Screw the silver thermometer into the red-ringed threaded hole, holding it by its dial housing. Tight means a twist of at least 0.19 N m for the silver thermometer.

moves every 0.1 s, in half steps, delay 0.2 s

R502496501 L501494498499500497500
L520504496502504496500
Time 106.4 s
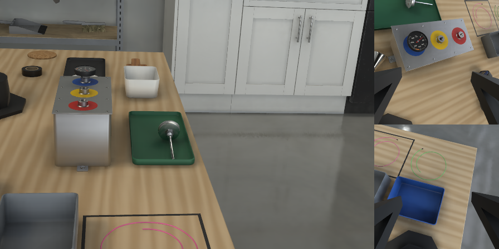C522 R447562377557578525544497410066 L424563591540578453470462412066

L551520492504512493500
R503496499499500497500 L585534487505522489500
L610542481504528487500
L620546479505530485500
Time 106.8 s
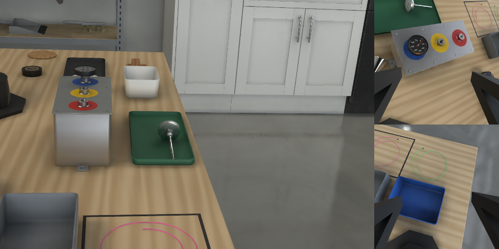C522 R447562377556579525544497410066 L427563591540578452466464413066

L621552478506532483500
L623554477506532483500
L623556477509532482500
L623560474509534482500
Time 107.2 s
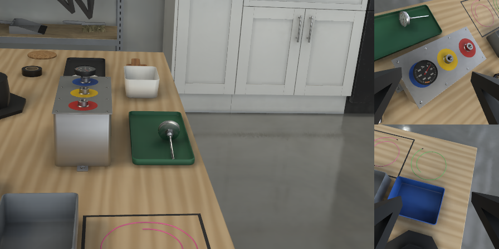C522 R447562377557578525544497410066 L445572588537577449449471419066

L619560472509536482500
L614562472508538479500
L614562474508538479500
L610562472508540479500
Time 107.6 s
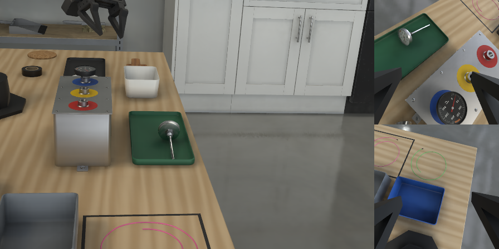C522 R447562377557578525544497410066 L462583584533577446432480430066

L606562472510540480500
L597562470511540479500
L590562471509540478500
L580560473509540478500
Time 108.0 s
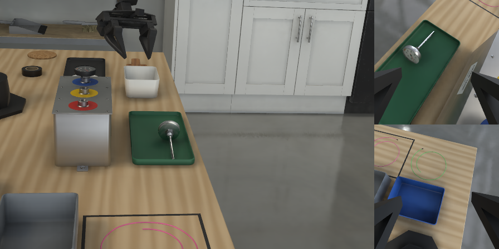C522 R447562377557578525544497410066 L478594581528577443416491446066

L573560474509540478500
L563560476511540479500
L555562474511540479500
L546562474511542479500
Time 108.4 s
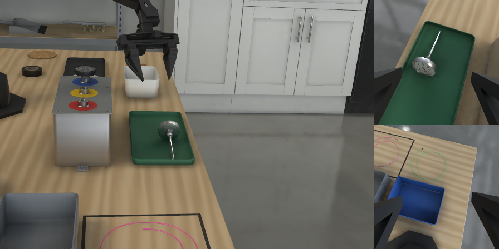C522 R447562377557578525544497410066 L491607576522578442405504470066

L538562474511542479500
L529548479509534482500
hold
L515504492503510490500
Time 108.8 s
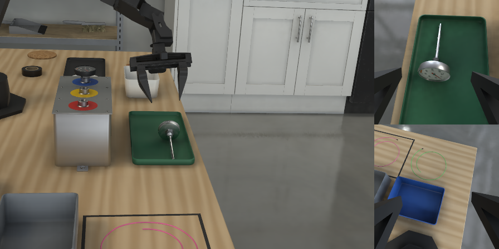C522 R447562377557578525544497410066 L496619573516580442401515492066

hold
hold
L510506494500498496500
L510536485498496499500
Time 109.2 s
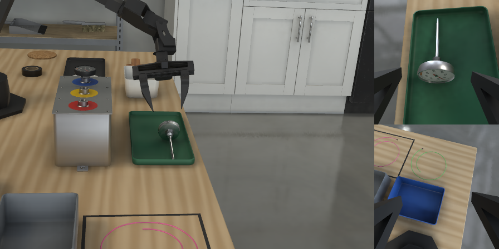C522 R447562377557578525544497410066 L496621572515580442401516497066

L510556480497496501500
L506562479
L507552481
L508540484498498499500
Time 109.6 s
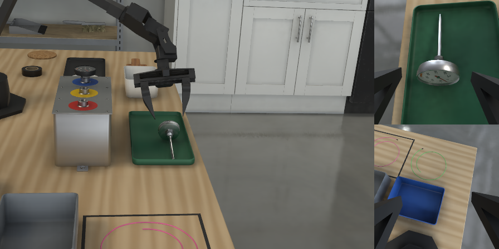C522 R447562377557578525544497410066 L498627571516580442401516495066

L508530484
L509522487
L508512488
L508504493
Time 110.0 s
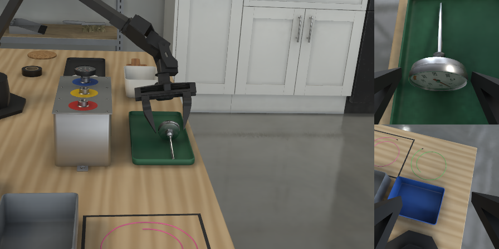C522 R447562377557578525544497410066 L498634569516580442401516494066

hold
L509490496498498495476
hold
hold
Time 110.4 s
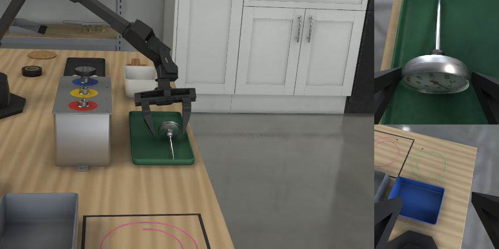C522 R447562377557578525544497410066 L498637568515580442401514494066

hold
L504488497499500497500
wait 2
L508450497500502491500
L513416496502506487500
L512398495504510482500
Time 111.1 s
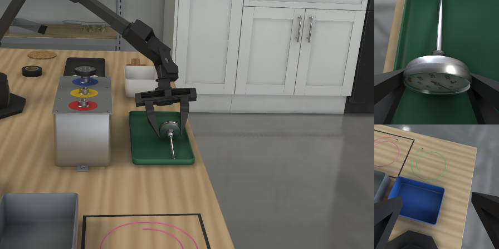C522 R447562377557578525544497410066 L499637568516580442401516494051

L514384494505516476500
L511388492507520472500
L506394492508522470500
L503390490510526467500
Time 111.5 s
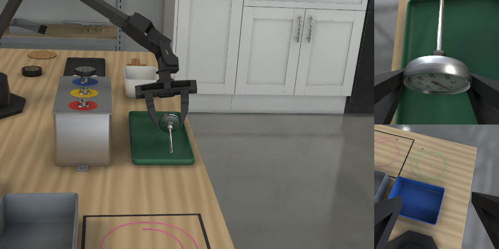C522 R447562377557578525544497410066 L499631568515581443402518499051

L500380487512532463500
L495370484515536461500
L487366482516538459500
L483366480516538459500
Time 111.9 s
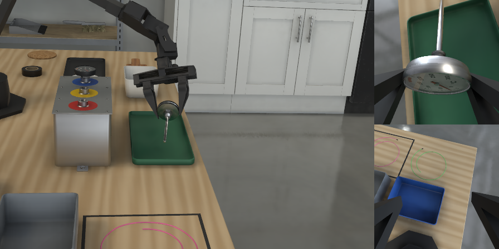C522 R447562377557578525544497410066 L498622567516583446405528515051

L479370479516538459500
L475376479515538461500
L469382478514538462500
L464388478514538462500
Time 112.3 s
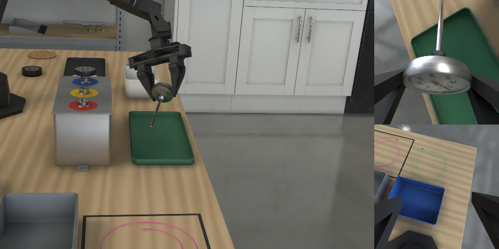C522 R447562377557578525544497410066 L494610565519585451416540537051

L461394476516538463500
L456400476516536463500
L455404473515536465500
L453406472515538465500
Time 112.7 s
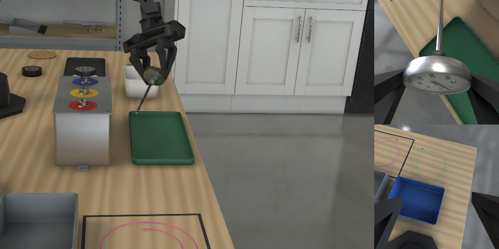C522 R447562377557578525544497410066 L489599561522586454433547557051

L453408470516538463500
L453410472514538462500
L453412472514538462500
L455416473514536462500
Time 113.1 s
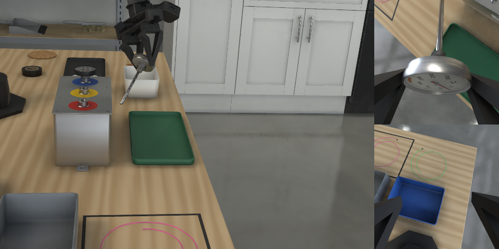C522 R447562377557578525544497410066 L483590557526587458453550573051

L453420472514536462500
L452424471514536462500
L452428471514538462500
L452430471514538462500
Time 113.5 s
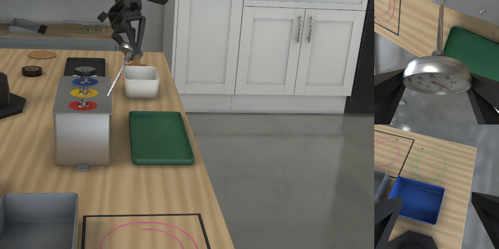C522 R447562377557578525544497410066 L476582552532586460480547586051

L451434473514538462500
L453438474512538463500
L453440474513538464500
L454444475513538464500
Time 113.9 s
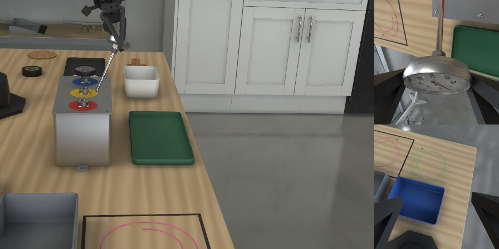C522 R447562377557578525544497410066 L471577549536585461503541591051

L454448475513536464500
L456452476513538464500
L459456479513538464500
L461458480513538464500
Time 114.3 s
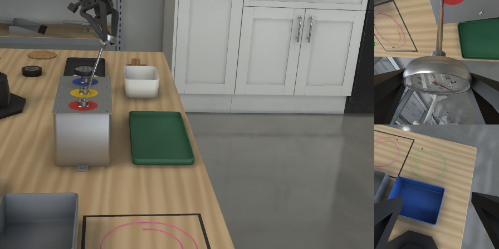C522 R447562377557578525544497410066 L465574544541582461528530591051

L464462482512536463500
L466466483511536465500
L470470485512536466500
L470476488512536468500
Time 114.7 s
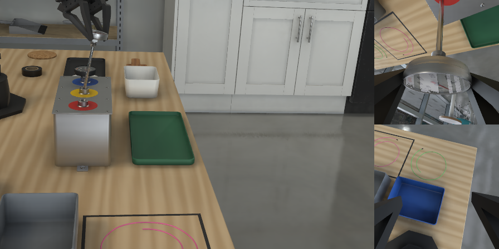C522 R447562377557578525544497410066 L459572540546579459552513584051

L472482488510532471500
L476490490504520478500
L479496492
L484492496
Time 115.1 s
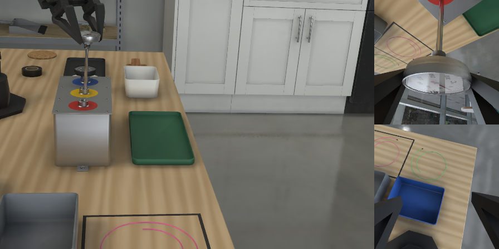C522 R447562377557578525544497410066 L456573538548577457566500575051

L489484499
hold
hold
L494478504490500493500
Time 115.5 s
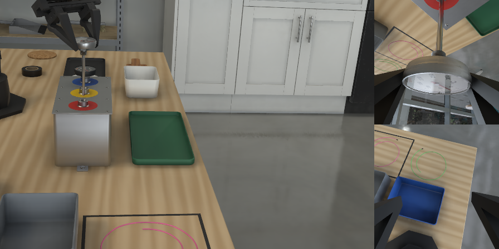C522 R447562377557578525544497410066 L455576537549576457568498573051

L493484505
L494494504
L496502503494500495500
L499512502496500496500
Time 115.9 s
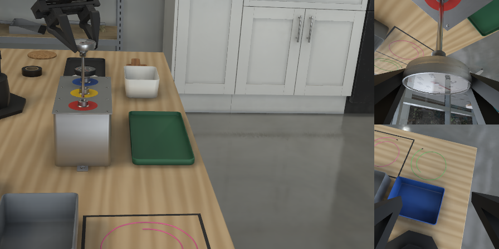C522 R447562377557578525544497410066 L454577537549575456568498573051

L500520500497500496500
L503532499499500497500
L503544499
L503558499
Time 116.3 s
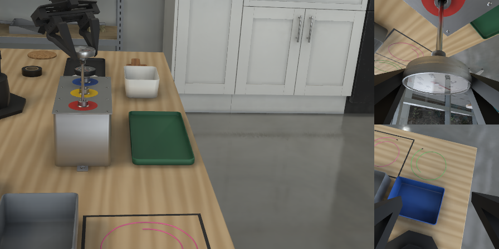C522 R447562377557578525544497410066 L454582537549575456568498573051

L503570499
L503572499
L502568501
L504556502
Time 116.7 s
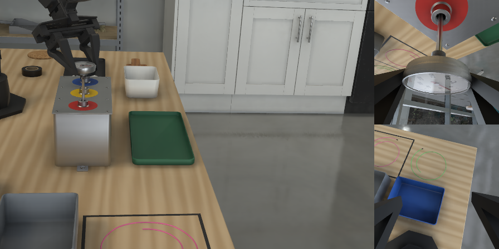C522 R447562377557578525544497410066 L454592537549575456568498573051

L504544502
L504528502
hold
hold
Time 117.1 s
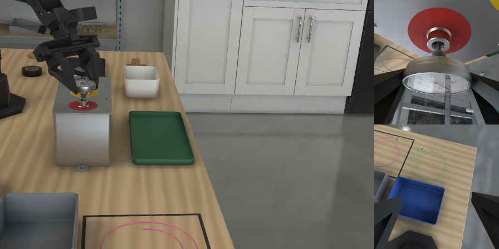C522 R447562377557578525544497410066 L454600537549575456568498573051

hold
L499494502
L496492500
L496500498
L498508499501500498500
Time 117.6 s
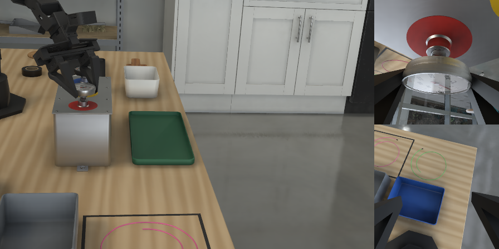C522 R447562377557578525544497410066 L454601537549575456568498573051

L498508499
L498508499
hold
hold
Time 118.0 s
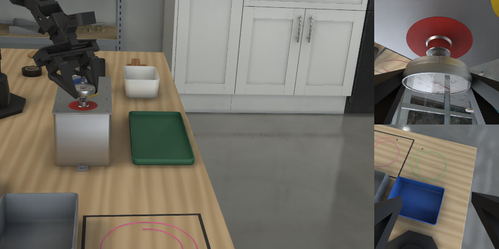C522 R447562377557578525544497410066 L454601537550575456568497573051

L498508499499500502510
L498508499499500502507
hold
hold
L500498500502500501508
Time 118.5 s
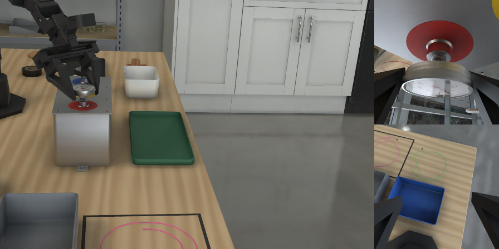C522 R447562377557578525544497410066 L454603537549575456568498573058

L500498500506500505500
L499498502501484521500
L501492498487452540500
L504488497473422554500
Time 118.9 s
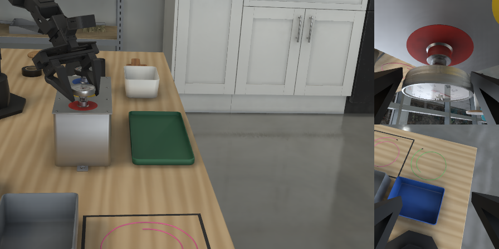C522 R447562377557578525544497410066 L453604538548577458568498573066

L504488497467402562500
L503488499467394562500
L503486499471390559500
L503486499474386556500
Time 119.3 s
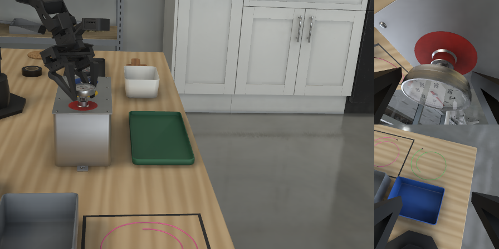C522 R447562377557578525544497410066 L453604538540585465536520591066

L503486499478384554500
L503486499479382550500
L503488499484380546500
L503488499488380543500
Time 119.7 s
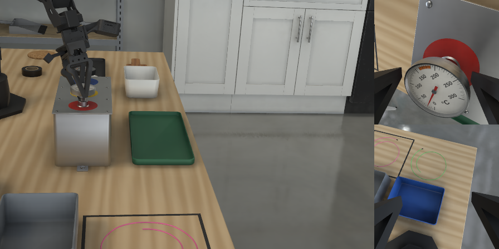C522 R447562377557578525544497410066 L453604539528593476458535584066

L503488499491378540500
L503488499495378538500
L503488499498376535500
L503488499503374530500
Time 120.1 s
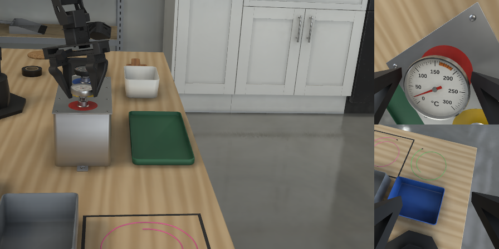C522 R447562377557578525544497410066 L452603539519597484412523541066

L502486501506374528500
L503486499507394521500
L503488499505434512500
hold
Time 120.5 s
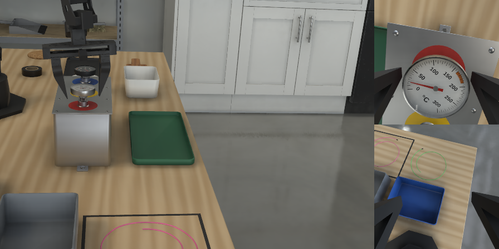C522 R447562377557578525544497410066 L452603539507600495404505473066

hold
L504488497498544499476
L504488497499592497500
L504488497499628497500
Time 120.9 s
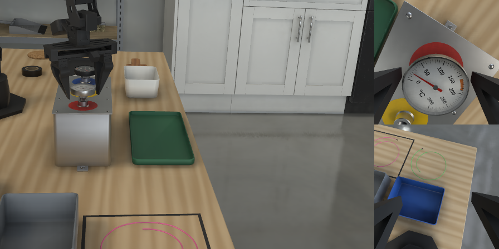C522 R447562377557578525544497410066 L451603539502600500415501447066

L504488496500640496500
L504488496502644496500
L504488496502646496500
L504486496502646496500
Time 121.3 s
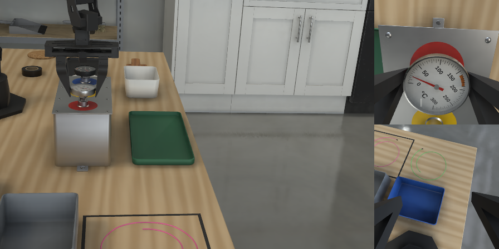C522 R447562377557578525544497410066 L452603540501600499400501504052

L504486496500648496500
L504486497500648496500
L504486497500646496500
L504486497500646496500
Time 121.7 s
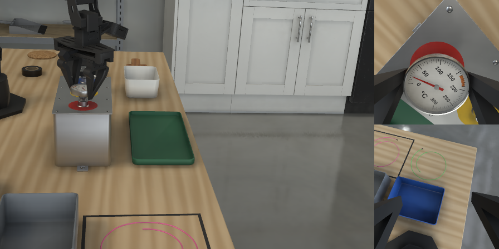C522 R447562377557578525544497410066 L452603540501600500444501583052

L504486497500646496500
L502486496500646496500
L502486496500646496500
L502486496500648496500
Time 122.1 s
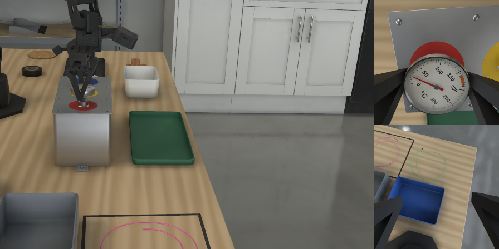C522 R447562377557578525544497410066 L452603540501600500514500599052

L502486496500648496500
L502486496502648496500
L502486496502646496500
L504486497502646496500
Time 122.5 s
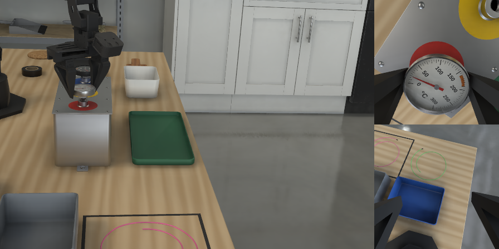C522 R447562377557578525544497410066 L452603540501600499583500556052

L504486497500646496500
L504486497500648496500
L504486497500648496500
L504486497500648496500
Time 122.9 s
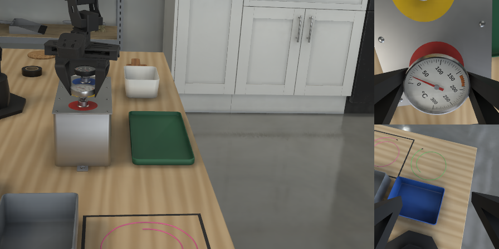C522 R447562377557578525544497410066 L452603540500600500594500466052

L504486497500646496500
L504484497500646496500
L504484497500646496500
L504484497500648496500
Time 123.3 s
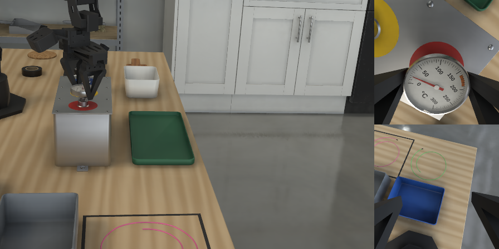C522 R447562377557578525544497410066 L452603540500600500538500407052

L504484496500640496500
L504484496498600495500
L504484496497556496500
hold
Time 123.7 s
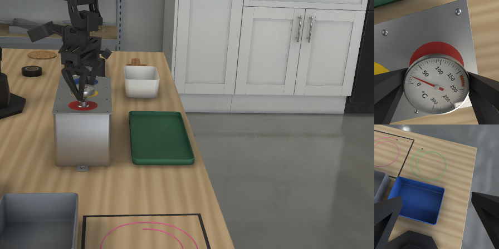C522 R447562377557578525544497410066 L452603540500600500459500409052

hold
L504484496497456496511
L504484496497408496500
L504484496496370496500
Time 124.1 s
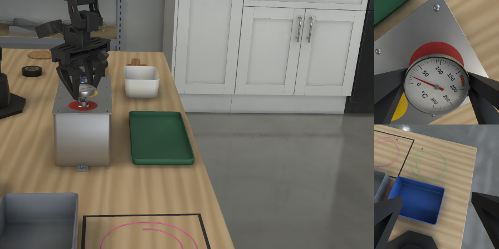C522 R447562377557578525544497410066 L452603540500600500446500416052

L504486496495360497500
L504486497495356497500
L504486497495356497500
L504486497495354497500
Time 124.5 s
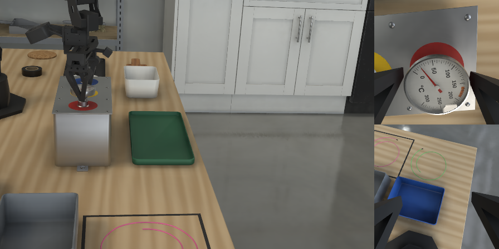C522 R447562377557578525544497410066 L452603540501600500513500401063

L504486497495354497500
L504486497495354497500
L504486497495354497500
L504486497495354497500
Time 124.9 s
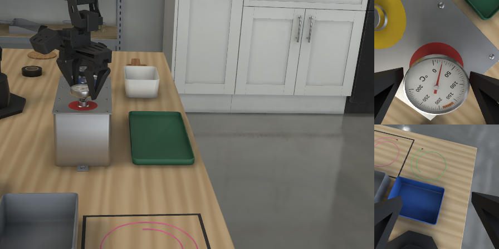C522 R447562377557578525544497410066 L452603540501600500576500435063

L502486496495354497500
L502486496495354497500
L502486496495354497500
L502486496495354497500
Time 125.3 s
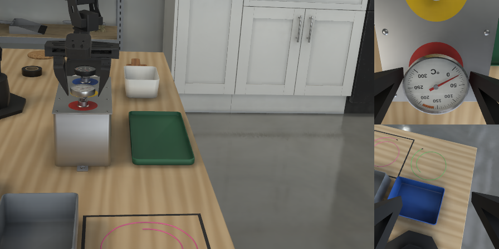C522 R447562377557578525544497410066 L452603540501600500599499513063

L502486496495354497500
L502486496495354497500
L502486496495356497500
L502486496495356497500
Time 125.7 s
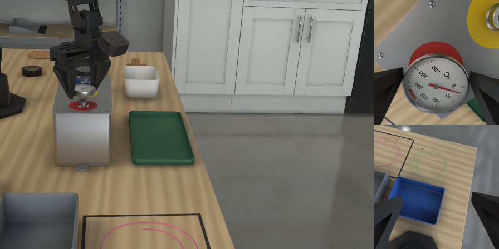C522 R447562377557578525544497410066 L452603540501600500557499582063

L502486496495354497500
L502486496495354497500
L502486496495354497500
L502486496495356497500
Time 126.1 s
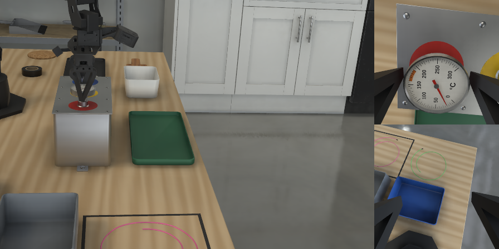C522 R447562377557578525544497410066 L452603540501600500477500597063

L502486496495354497500
L502486496495354497500
L502486496495354497500
L502486496495354497500
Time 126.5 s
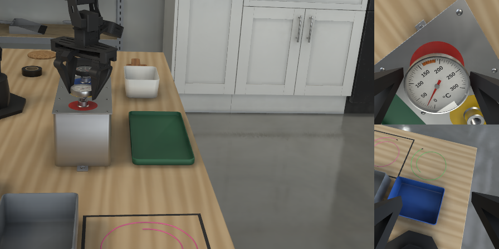C522 R447562377557578525544497410066 L452603540501600500412500548063

L502486496497370496479
L502486496497448496500
L502486496499538497500
L504486497499606497500
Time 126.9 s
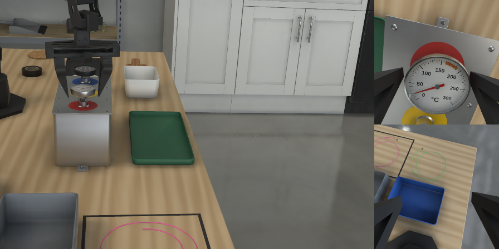C522 R447562377557578525544497410066 L452603540501600500405501468060

L504486497499636497500
L504488497499644497500
L504488497499646497500
L504488497499646497500
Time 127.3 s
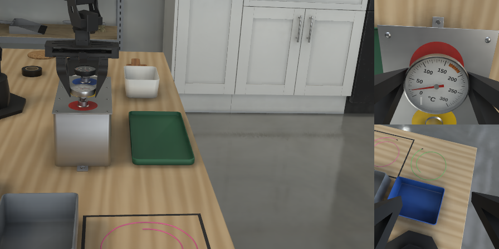C522 R447562377557578525544497410066 L452603540501600501400501504052

L504488497499646497500
L502488496499646497500
L504488497499646497500
L504488497499646497500
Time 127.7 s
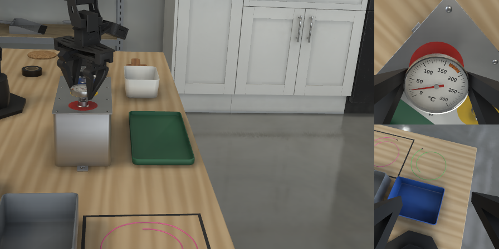C522 R447562377557578525544497410066 L452603540501600501436500577052

L504488497499646497500
L504488497499646497500
L504488497499646497500
L504486497500646496500
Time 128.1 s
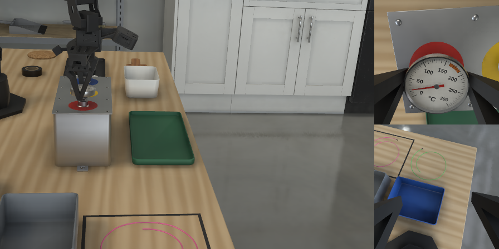C522 R447562377557578525544497410066 L452603540501600500524499597052

L504486497500646496500
L503486499500646496500
L503486499500648496500
L504486497500648496500
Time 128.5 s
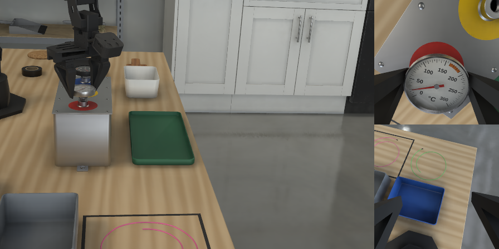C522 R447562377557578525544497410066 L452603540501600500583499556052

L504486497500648496500
L504486497500646496500
L504488497499646497500
L504488497499648497500
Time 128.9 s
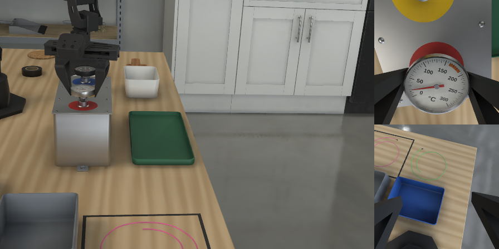C522 R447562377557578525544497410066 L452603540501600501594500466052

L504488497499648497500
L504486497499646497500
L504486497499646497500
L504486497499646497500
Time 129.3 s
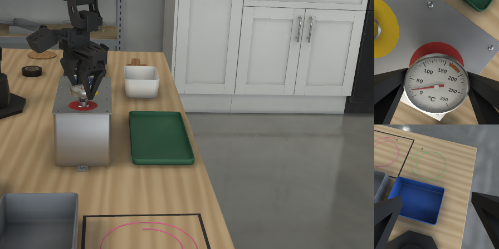C522 R447562377557578525544497410066 L452603540501600501547500412052

L504486497499638497500
L504486497499600497500
hold
hold
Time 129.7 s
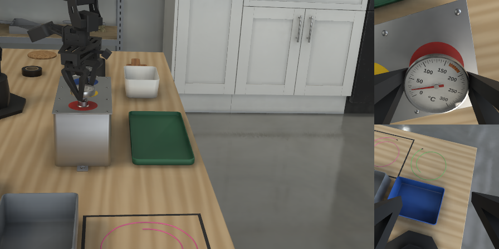C522 R447562377557578525544497410066 L452603540500600501459501409052

L504486497497506496500
hold
L504486497497496496511
L504486497497456496500
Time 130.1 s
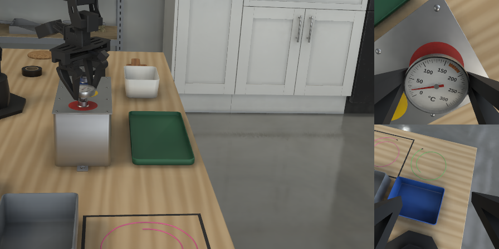C522 R447562377557578525544497410066 L452603540500600501446501416052

L504486497496410496500
L504488497496374496500
L504488497496360496500
L504486497496356496500
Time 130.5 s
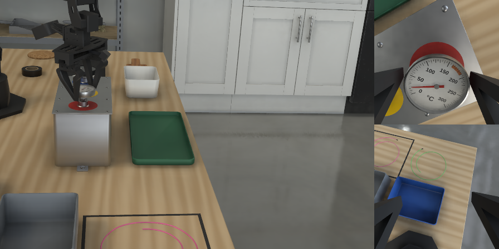C522 R447562377557578525544497410066 L452603540500600501473501404063

L504486497495356497500
L502486496495354497500
L502486496495354497500
L502486496495354497500
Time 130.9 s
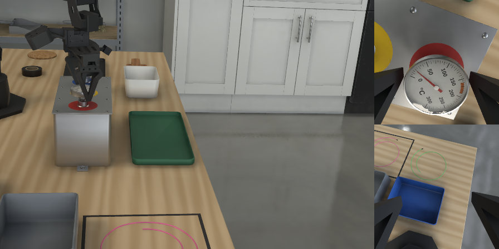C522 R447562377557578525544497410066 L452603540501600501552500414063

L502488496495354497500
L502486496495354497500
L504486497495354497500
L504486497495354497500
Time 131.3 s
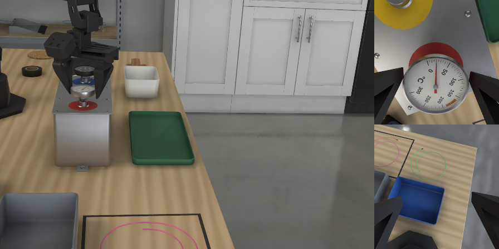C522 R447562377557578525544497410066 L452603540501600501598499482063

L504488497495354497500
L504488497495354497500
L503488499495354497500
L503488499495354497500
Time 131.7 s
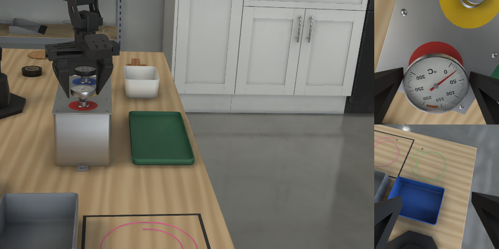C522 R447562377557578525544497410066 L452603540501600501586499552063

L503488499495354497500
L503488499495354497500
L503488499495354497500
L501488498495354497500
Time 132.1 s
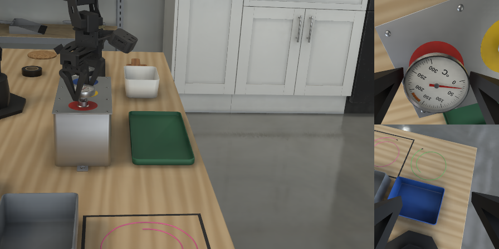C522 R447562377557578525544497410066 L452603540501600501508499600063

L501488498495354497500
L501488498495354497500
L501488498495354497500
L501488498495354497500
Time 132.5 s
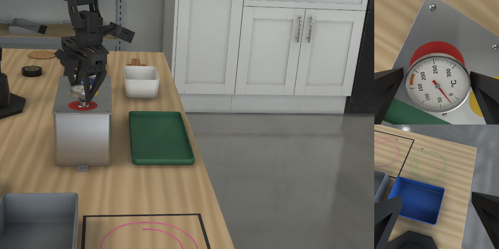C522 R447562377557578525544497410066 L452603540501600500440500580063

L501488498495354497500
L501488498495354497500
L501488498495370497479
L501488498496448498500
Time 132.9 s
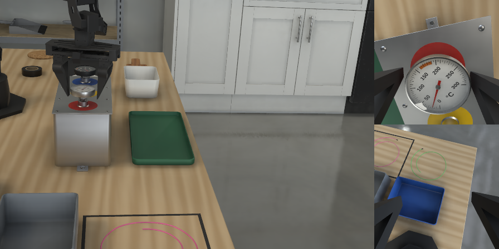C522 R447562377557578525544497410066 L452603540501600500400501508063

L500488500499536497500
L502488501499604497500
L502488501499636497500
L502488501500644496500
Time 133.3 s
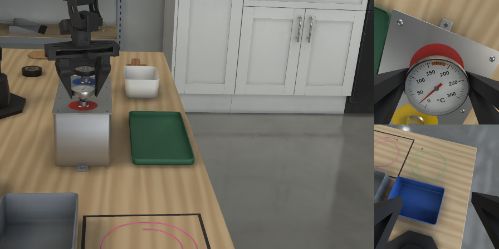C522 R447562377557578525544497410066 L452603539501600500405501468052

L502488501500646496500
L504488502500646496500
L504488502500646496500
L504488500500646496500
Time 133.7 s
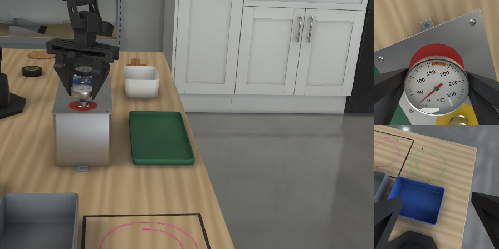C522 R447562377557578525544497410066 L451603539501600500410500544052

L504488500500646496500
L507488499500646496500
L507488499498646495500
L505488498498646495500
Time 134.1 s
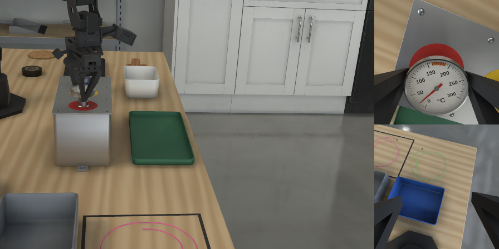C522 R447562377557578525544497410066 L451603539500600501473499596052

L506488496498646495500
L506488496498646495500
L506488496497646496500
L506488496497646496500
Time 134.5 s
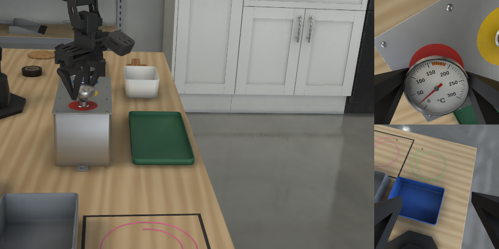C522 R447562377557578525544497410066 L451604540500600501562499579052

L504488496497646496500
L504488496497646496500
L504488496497646496500
L503488495497646496500
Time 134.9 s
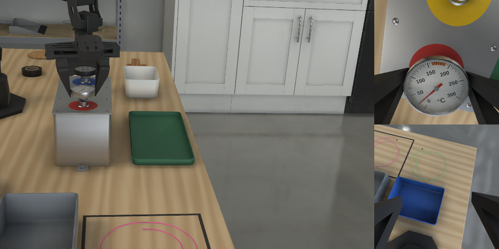C522 R447562377557578525544497410066 L452604540500600501600499507052

L503488495497648496500
L503488495499646497500
L501488494499646497500
L500488496499646497500
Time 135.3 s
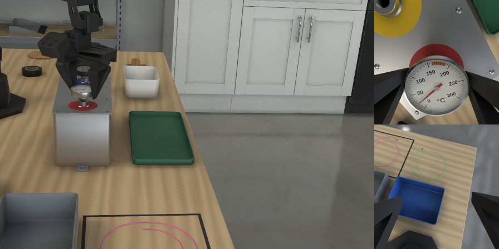C522 R447562377557578525544497410066 L452604540501600501579500438052

L500488496499648497500
L500488496499648497500
L499488497499640497500
L499488497499600497500
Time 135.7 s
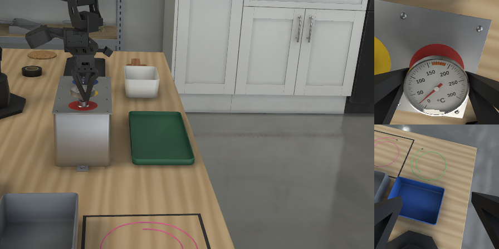C522 R447562377557578525544497410066 L452604540501600501507500400052

L499488497499556497500
hold
hold
L500488500496456498511
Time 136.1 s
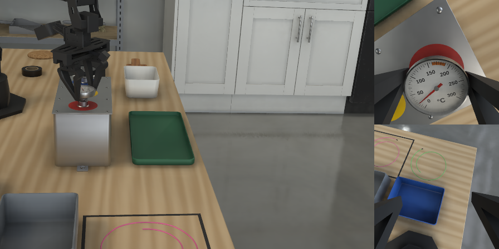C522 R447562377557578525544497410066 L452604539501600500447501415052

L498488499496410498500
L501488498496370498500
L501488498496358498500
L501488498496356498500
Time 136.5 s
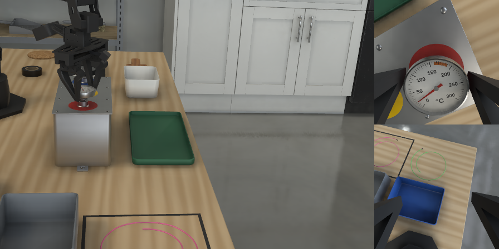C522 R447562377557578525544497410066 L452604539501600500463500407062

L501488498496356498500
L501488498496354498500
L501488498496354498500
L501488498496354498500
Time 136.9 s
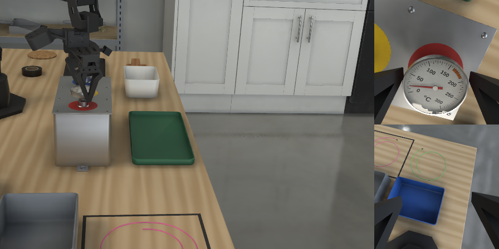C522 R447562377557578525544497410066 L452604539501600500552500414063

L501488498496354498500
L501488498496354498500
L501488498496356498500
L502488496496356498500
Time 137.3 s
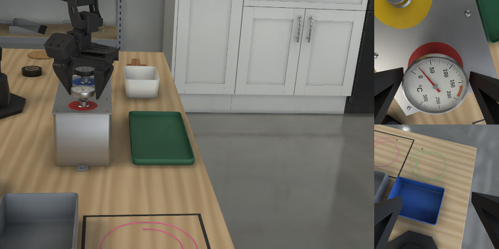C522 R447562377557578525544497410066 L452604540501600500596499471063

L502488496495356497500
L502490496495354497500
L502490496495354497500
L501490498495354497500
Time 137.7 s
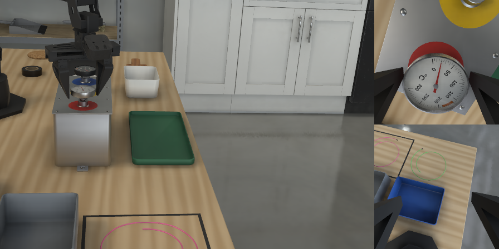C522 R447562377557578525544497410066 L452604540501600500580499560063

L501488498496354498500
L501488498496354498500
L501488498496354498500
L501488498496354498500
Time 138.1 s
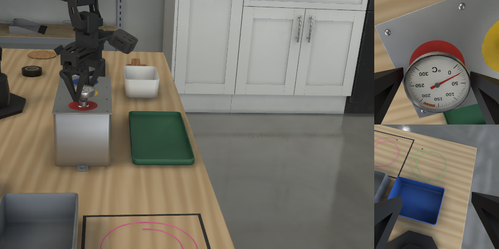C522 R447562377557578525544497410066 L452604539501600500519500598063

L501488498496356498500
L501488498495356497500
L502488496495356497500
L502488496495354497500
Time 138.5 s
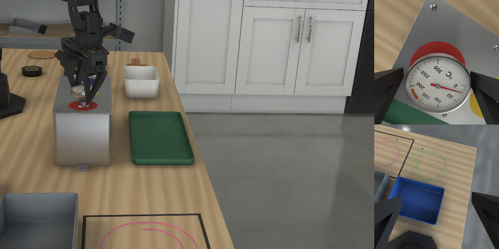C522 R447562377557578525544497410066 L452604540501600500439500579063

L502488496495354497500
L502490496495354497500
L502490496495370497479
L501490498496448498500
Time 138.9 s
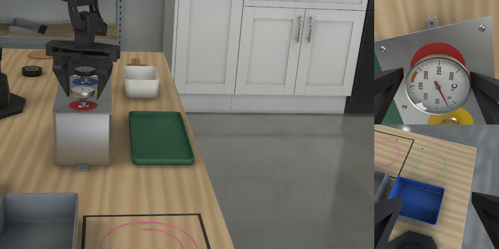C522 R447562377557578525544497410066 L452604540501600500400501508063

L501490498499536497500
L504490502499604497500
L504488502499634497500
L504488502500644496500
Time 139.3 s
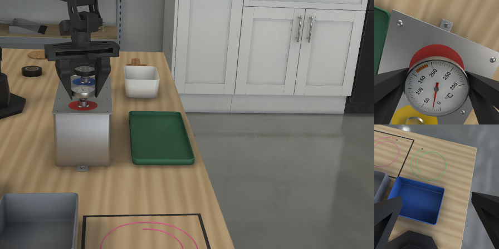C522 R447562377557578525544497410066 L452604539501600500405501468052

L504488502500646496500
L504490502500646496500
L504490500500646496500
L506490501500646496500
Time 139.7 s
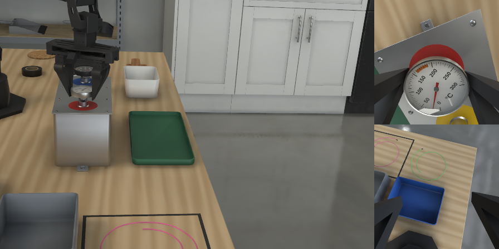C522 R447562377557578525544497410066 L451604539500600500410500544051

L506488501500646496500
L507490499498646495500
L507490499498646495500
L508490497498646495500
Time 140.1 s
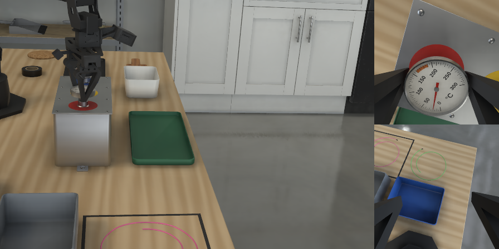C522 R447562377557578525544497410066 L451604539500600500473500596052

L508490497498646495500
L507490495498646495500
L507490495498646495500
L507490495497646496500
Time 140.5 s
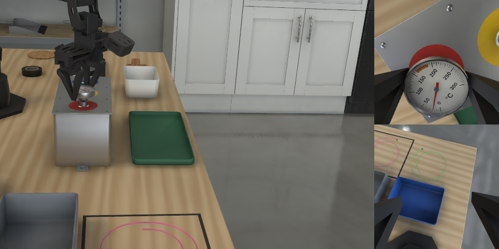C522 R447562377557578525544497410066 L451604540500600501562499579052

L507490495497646496500
L506490492497646496500
L506490492497646496500
L504490493497646496500
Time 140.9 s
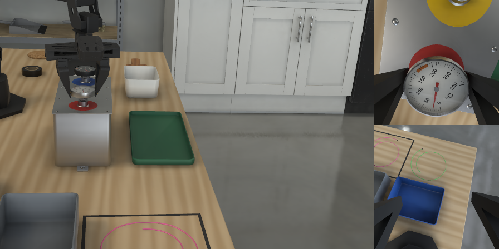C522 R447562377557578525544497410066 L452604540500600501598499517052

L504490493496648498500
L502490492496648498500
L501488494496646498500
L501490494499646497500
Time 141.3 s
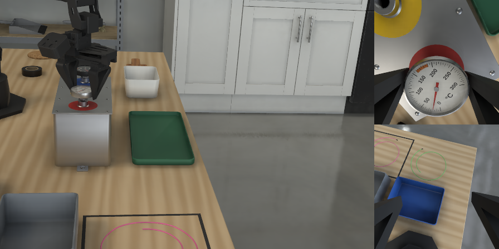C522 R447562377557578525544497410066 L452604540501600501572500430052

L500490496499646497500
L500490496499646497500
L499490497499640497500
L499490497499600497500
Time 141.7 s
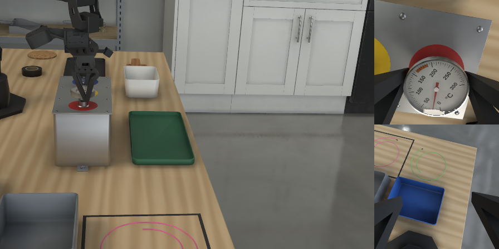C522 R447562377557578525544497410066 L452604540501600500507500400051

L499490497499556497500
hold
L500490500
L500490500499496497511
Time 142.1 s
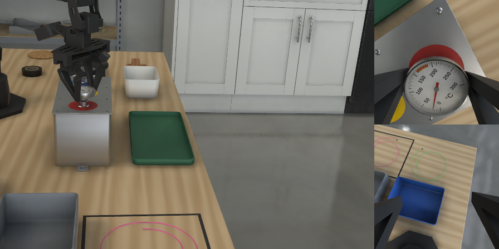C522 R447562377557578525544497410066 L452604539501600500447500415052

L500490500496456498500
L501490498496410498500
L501490498496374498500
L501490498496358498500
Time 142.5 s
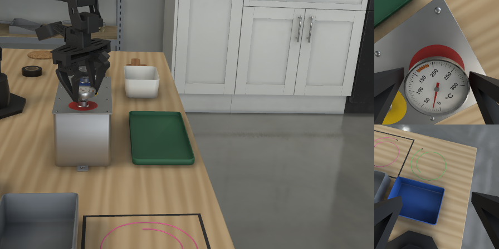C522 R447562377557578525544497410066 L452604539501600500450501413063

L501490498496354498500
L501490498496354498500
L501490498496356498500
L499490497496356498500
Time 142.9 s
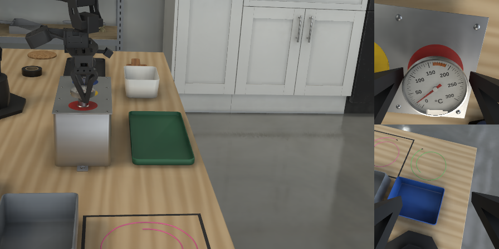C522 R447562377557578525544497410066 L452604539501600500523500403063

L499490497496354500500
L499490497496354500500
L499490497496354500500
L500490500496354498500
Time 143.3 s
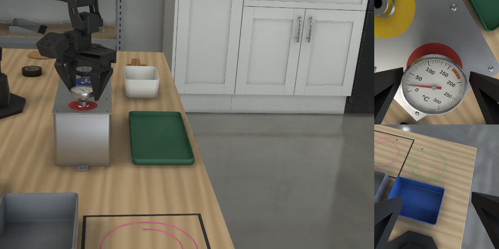C522 R447562377557578525544497410066 L452604539501600500588499452063

L500490500496356498500
L500490500496356498500
L500490500496356498500
L500490500496354498500
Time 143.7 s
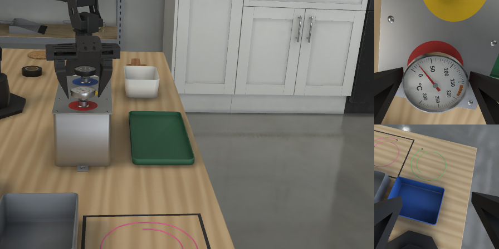C522 R447562377557578525544497410066 L452604539501600500594499533063

L500490500496354498500
L500490500496354498500
L500490500496354498500
L500490500496354498500
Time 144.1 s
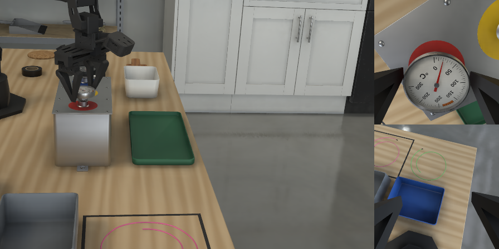C522 R447562377557578525544497410066 L452604539501600500529500596063

L501490498496354498500
L501490498496356498500
L501490498495356497500
L501490498495356497500
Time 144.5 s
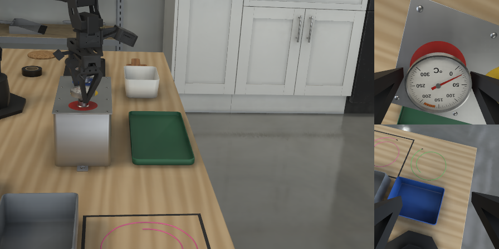C522 R447562377557578525544497410066 L452604539501600500457500590063

L501490498495354497500
L500490500496354498500
L500490500496354498500
L500490500496370498479
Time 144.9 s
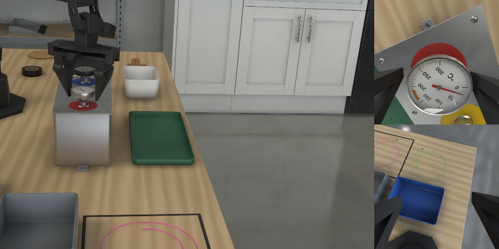C522 R447562377557578525544497410066 L452604539501600500404501529063

L500488500496448498500
L498488499499536497500
L498488499499606497500
L498488499501634498500
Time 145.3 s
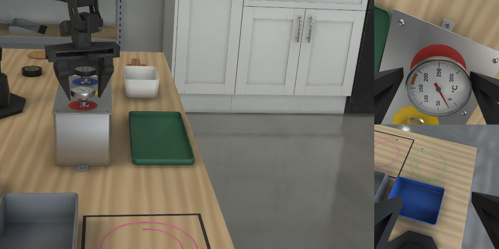C522 R447562377557578525544497410066 L452604539501600500408501460063

L498488499501644498500
L504490502502644496500
L504490502500646496500
L505490503500646496500
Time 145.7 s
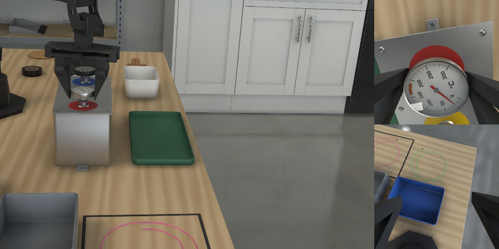C522 R447562377557578525544497410066 L452604539501600500403501524052

L506490501500646496500
L506488501500646496500
L509488500498646495500
L509488500498646495500
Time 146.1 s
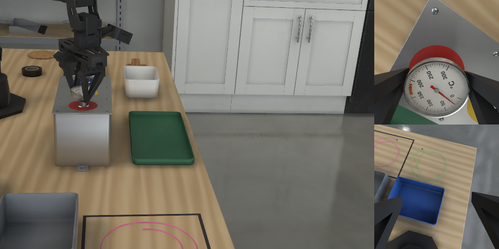C522 R447562377557578525544497410066 L451604539500600500453500588052

L510488498498648495500
L508488497498646495500
L509488496496646494500
L507488495496646494500
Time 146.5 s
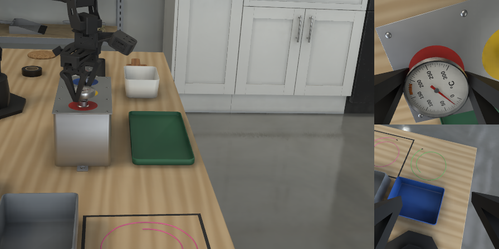C522 R447562377557578525544497410066 L451604540500600501534499594052

L508488493496646496500
L506488492496646496500
L504488491496646496500
L504488491497646496500
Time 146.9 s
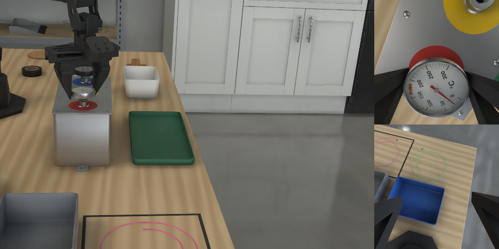C522 R447562377557578525544497410066 L451604540500600502593499538052

L503488490497648496500
L503488490497648496500
L502488492496648498500
L500486491498646499500
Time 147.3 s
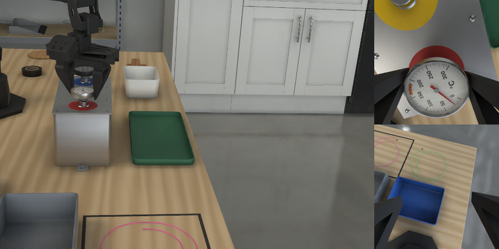C522 R447562377557578525544497410066 L452604540501600502590500457052

L500488491498646499500
L499488493499646497500
L498488495499648497500
L498488495499640497500
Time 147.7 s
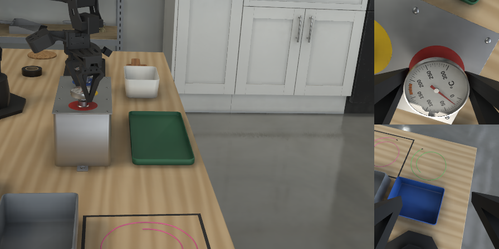C522 R447562377557578525544497410066 L452604540501600501528500404052

L499488497499602497500
hold
hold
hold
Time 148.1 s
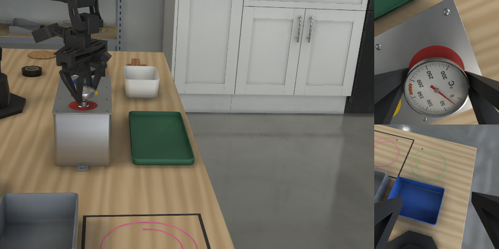C522 R447562377557578525544497410066 L452604539501600500453500412052

L498488499498458499511
L498488499496410498500
L498488499496370498500
L499488497496358498500
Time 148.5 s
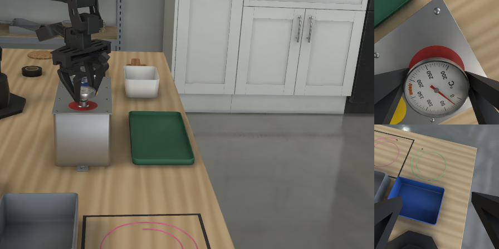C522 R447562377557578525544497410066 L452604539501600500449500414052

L499488497496356498500
L499488497496356498500
L501488498496356498500
L501488498496356498500
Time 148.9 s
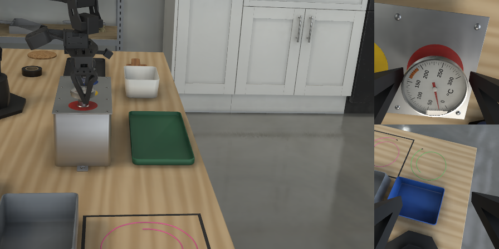C522 R447562377557578525544497410066 L452604539501600500533500406063

L501488498495354497500
L501488498495354497500
L501488498495354497500
L501488498495354497500
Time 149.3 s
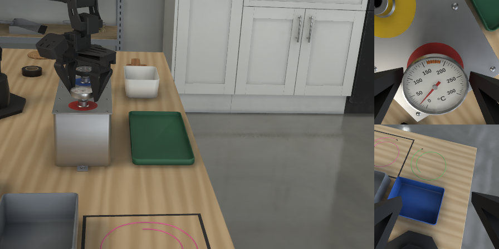C522 R447562377557578525544497410066 L452604539501600500588499452063

L501488498495354497500
L501488498495354497500
L501488498495356497500
L501488498495356497500
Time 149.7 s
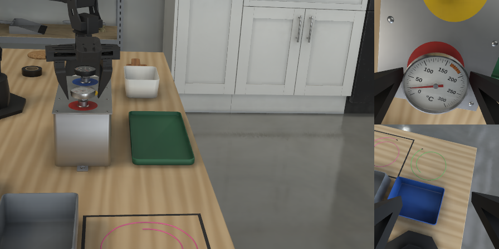C522 R447562377557578525544497410066 L452604539501600500594499533063

L501488498495356497500
L501488498495354497500
L501488498495354497500
L501488498495354497500
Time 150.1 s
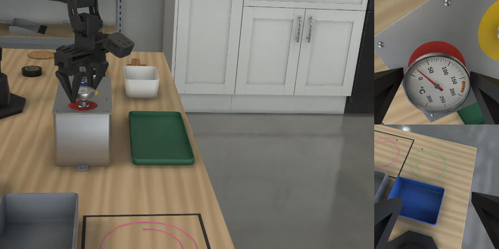C522 R447562377557578525544497410066 L452604539501600500539499592063

L501488498495354497500
L501488498495354497500
L501488498495356497500
L501488498495354497500
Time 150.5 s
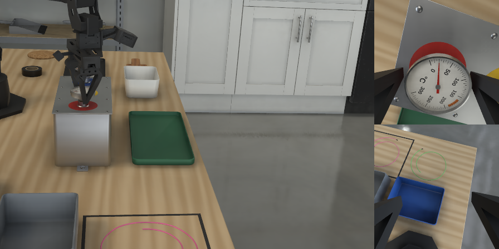C522 R447562377557578525544497410066 L452605539501600500457500590063

L501488498495354497500
L501488498495354497500
L501488498495354497500
L501488498495370497479
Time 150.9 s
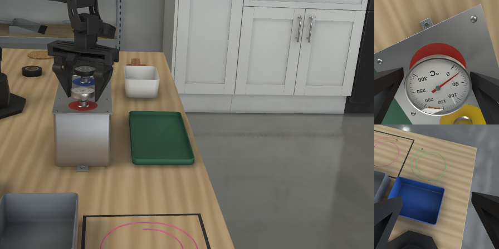C522 R447562377557578525544497410066 L452605539501600500402501519063

L501488498496448498500
L501488498499538497500
L503488499499606497500
L503488499499636497500
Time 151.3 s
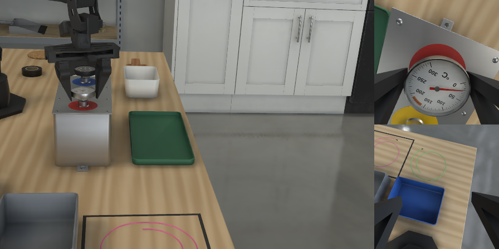C522 R447562377557578525544497410066 L452605539501600500408501460052

L503488499499644497500
L504488500499644497500
L504488500500646496500
L504488500500646496500
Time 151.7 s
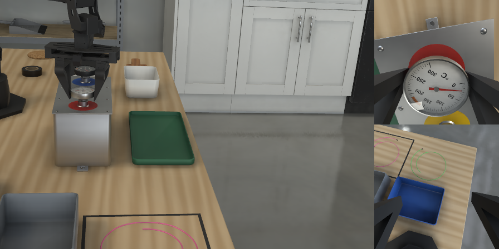C522 R447562377557578525544497410066 L452605539501600500403501525052

L504488500500646496500
L504488500500646496500
L504488500500646496500
L505488498500646496500
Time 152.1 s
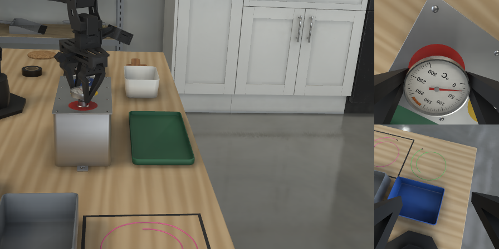C522 R447562377557578525544497410066 L451605539500600501453500588051

L505488498498648495500
L505488498497648496500
L505486498497648496500
L506486496497646496500
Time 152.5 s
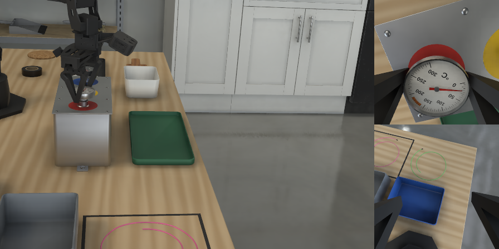C522 R447562377557578525544497410066 L451605540500600501534499594051

L506488496497644496500
L506488496497644496500
L504488496497646496500
L504488496497646496500
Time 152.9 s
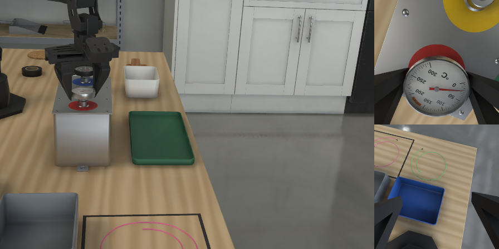C522 R447562377557578525544497410066 L451605540500600501596499527051

L504488496497646496500
L503488495497646496500
L503488495499646497500
L503488495499646497500
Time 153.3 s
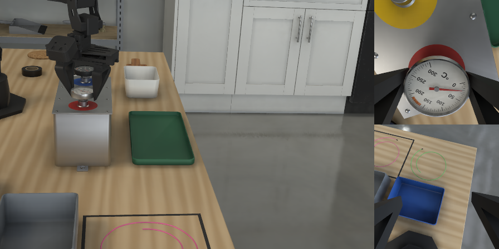C522 R447562377557578525544497410066 L452605540501600501585500447051

L503488495499646497500
L502488496499648497500
L502488496499648497500
L502490496499640497500
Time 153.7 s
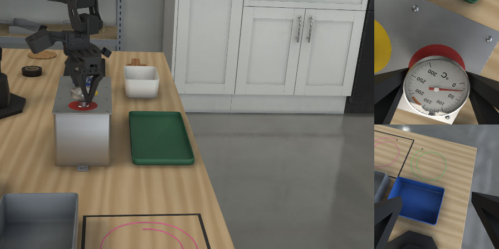C522 R447562377557578525544497410066 L452605540501600501528500404051

L501490498499600497500
hold
L501488498
hold
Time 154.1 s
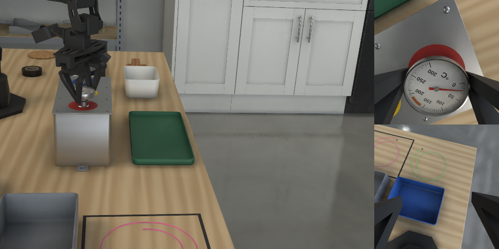C522 R447562377557578525544497410066 L452605539501600500453501412051

L501488498497496496512
L501488498497458496500
L501488498496414498500
L501488498496378498500
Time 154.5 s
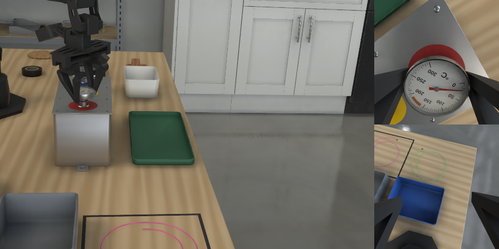C522 R447562377557578525544497410066 L452605539501600500446501416056

L501488498496364498500
L501488498496360498500
L501488498495360497500
L502488496495358497500
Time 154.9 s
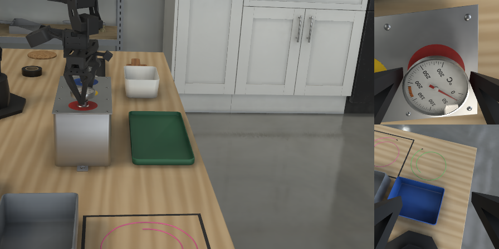C522 R447562377557578525544497410066 L452605540501600500511500401063

L502488496495358497500
L501488498495358497500
L501488498495358497500
L501488498495358497500
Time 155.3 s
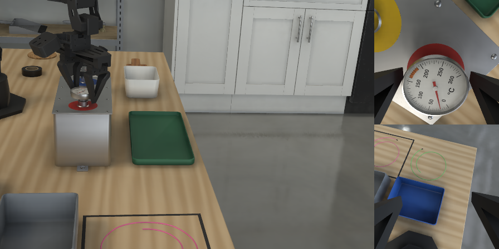C522 R447562377557578525544497410066 L452605540501600500580500440063

L501488498495358497500
L501488498496360498500
L501488498496358498500
L501488498496358498500
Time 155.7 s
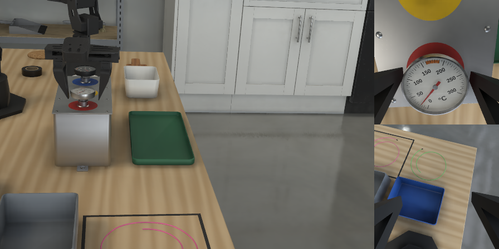C522 R447562377557578525544497410066 L452605540501600500600499506063

L501488498495358497500
L501488498495358497500
L501488498495358497500
L501488498495358497500
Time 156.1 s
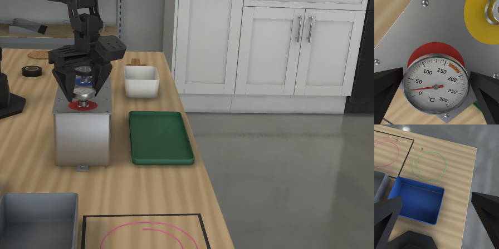C522 R447562377557578525544497410066 L452605540501600501556499583063

L501488498495358497500
L501488498495358497500
L501488498495358497500
L501488498495358497500
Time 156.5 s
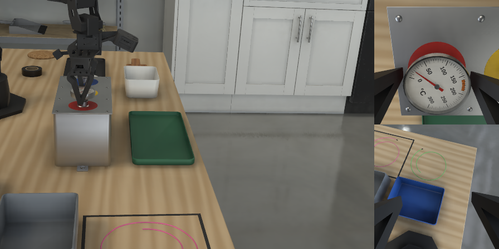C522 R447562377557578525544497410066 L452605540501600500478500597063

L501488498495374497479
L501488498497448496500
L501488498499536497500
L504488497499602497500
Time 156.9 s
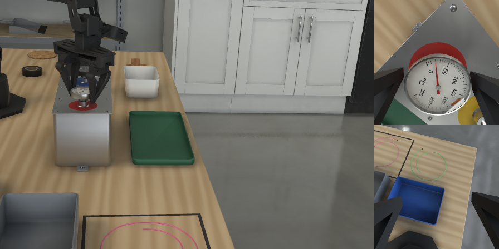C522 R447562377557578525544497410066 L452605540501600501417500555054

L504488497499632497500
L504488497499640497500
L504488497499642497500
L504488497499642497500
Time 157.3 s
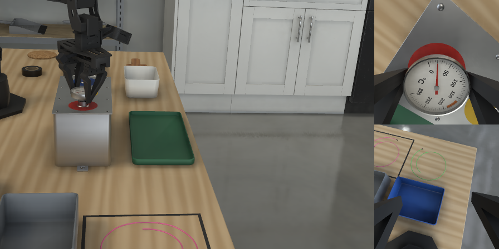C522 R447562377557578525544497410066 L452605540501600501455500589052

L504488497499642497500
L504488497500642496500
L504488497500642496500
L504488497500644496500
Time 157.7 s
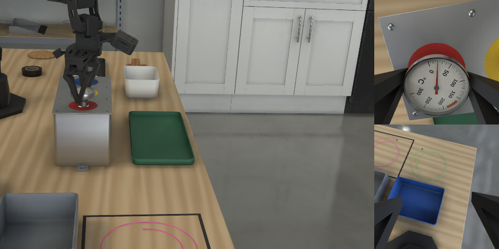C522 R447562377557578525544497410066 L452605540500600501533499594052

L504488497500644496500
L504488497500644496500
L504490497499642497500
L504488497499642497500
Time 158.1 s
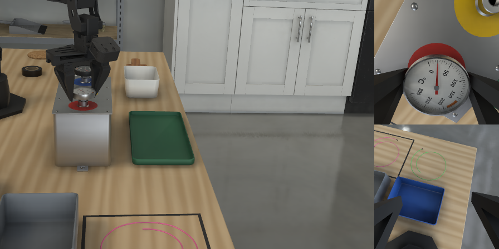C522 R447562377557578525544497410066 L452605540501600501587499549052

L504488497499642497500
L504488497499644497500
L504488497499644497500
L504488497499644497500
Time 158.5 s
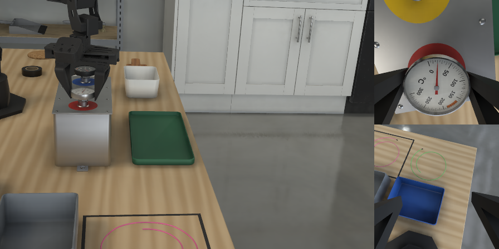C522 R447562377557578525544497410066 L452605540501600501592500461052

L504490497499642497500
L504490497499642497500
L504490497499642497500
L504490497499644497500
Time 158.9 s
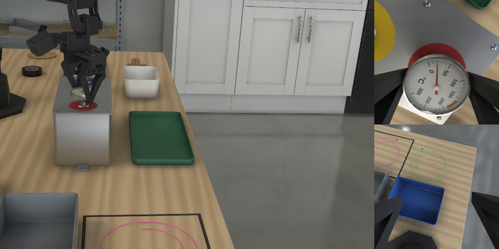C522 R447562377557578525544497410066 L452605540501600501544500410052

L504490497499640497500
L504490497499608497500
L501490498499566497500
hold
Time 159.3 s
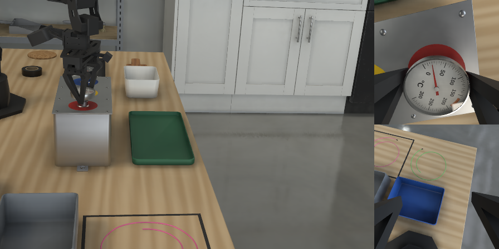C522 R447562377557578525544497410066 L452605540501600500471500404053

hold
L503490499499512497510
L503490499499512497506
hold
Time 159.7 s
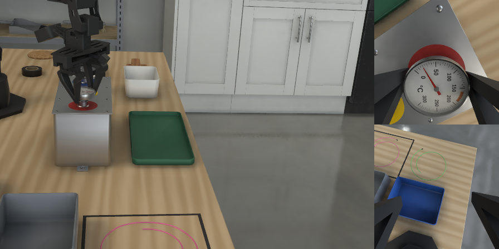C522 R447562377557578525544497410066 L452605539501600500449500414052

L501490498497502496500
L501482498497500496508
L499468497
L498448499
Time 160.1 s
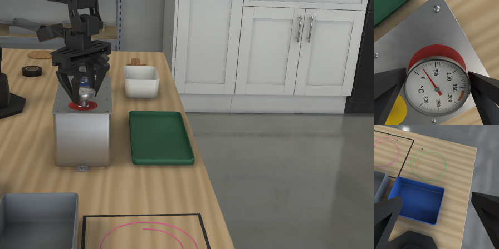C522 R447562377557578525544497410066 L452605540501600500445501417058

L497426501495500493500
L494402504490500488500
L487378509483500480500
L476364517476500472500
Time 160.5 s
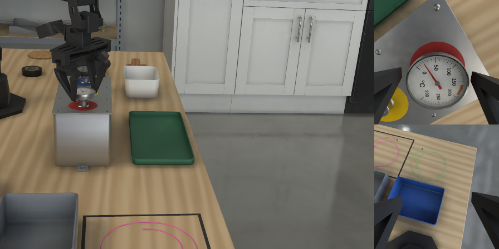C522 R447562377557578525544497410066 L452603540500600501445501416066

L470368525469500464500
L461390534466500461500
L456414538466500461500
L460436536470500467500
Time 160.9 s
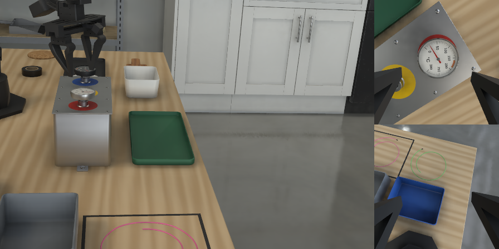C522 R447562377557578525544497410066 L449589542509599494445499416066

L472454524
L484468514
L492476507493500492500
hold
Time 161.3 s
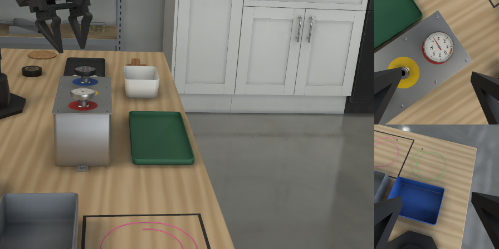C522 R447562377557578525544497410066 L444580547524595479445496417066

hold
hold
hold
hold
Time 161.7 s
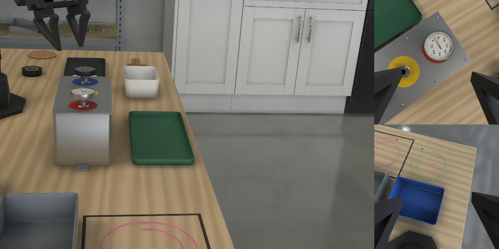C522 R447562377557578525544497410066 L443580547525594478445496417066

hold
hold
hold
hold
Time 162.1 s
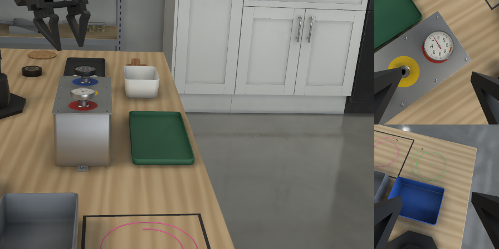C522 R447562377557578525544497410066 L443580547525594478445496417066

hold
hold
hold
hold
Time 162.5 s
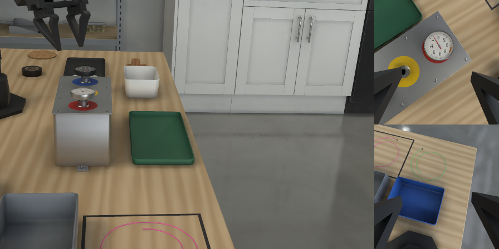C522 R447562377557578525544497410066 L443580547525594479445496417066

done
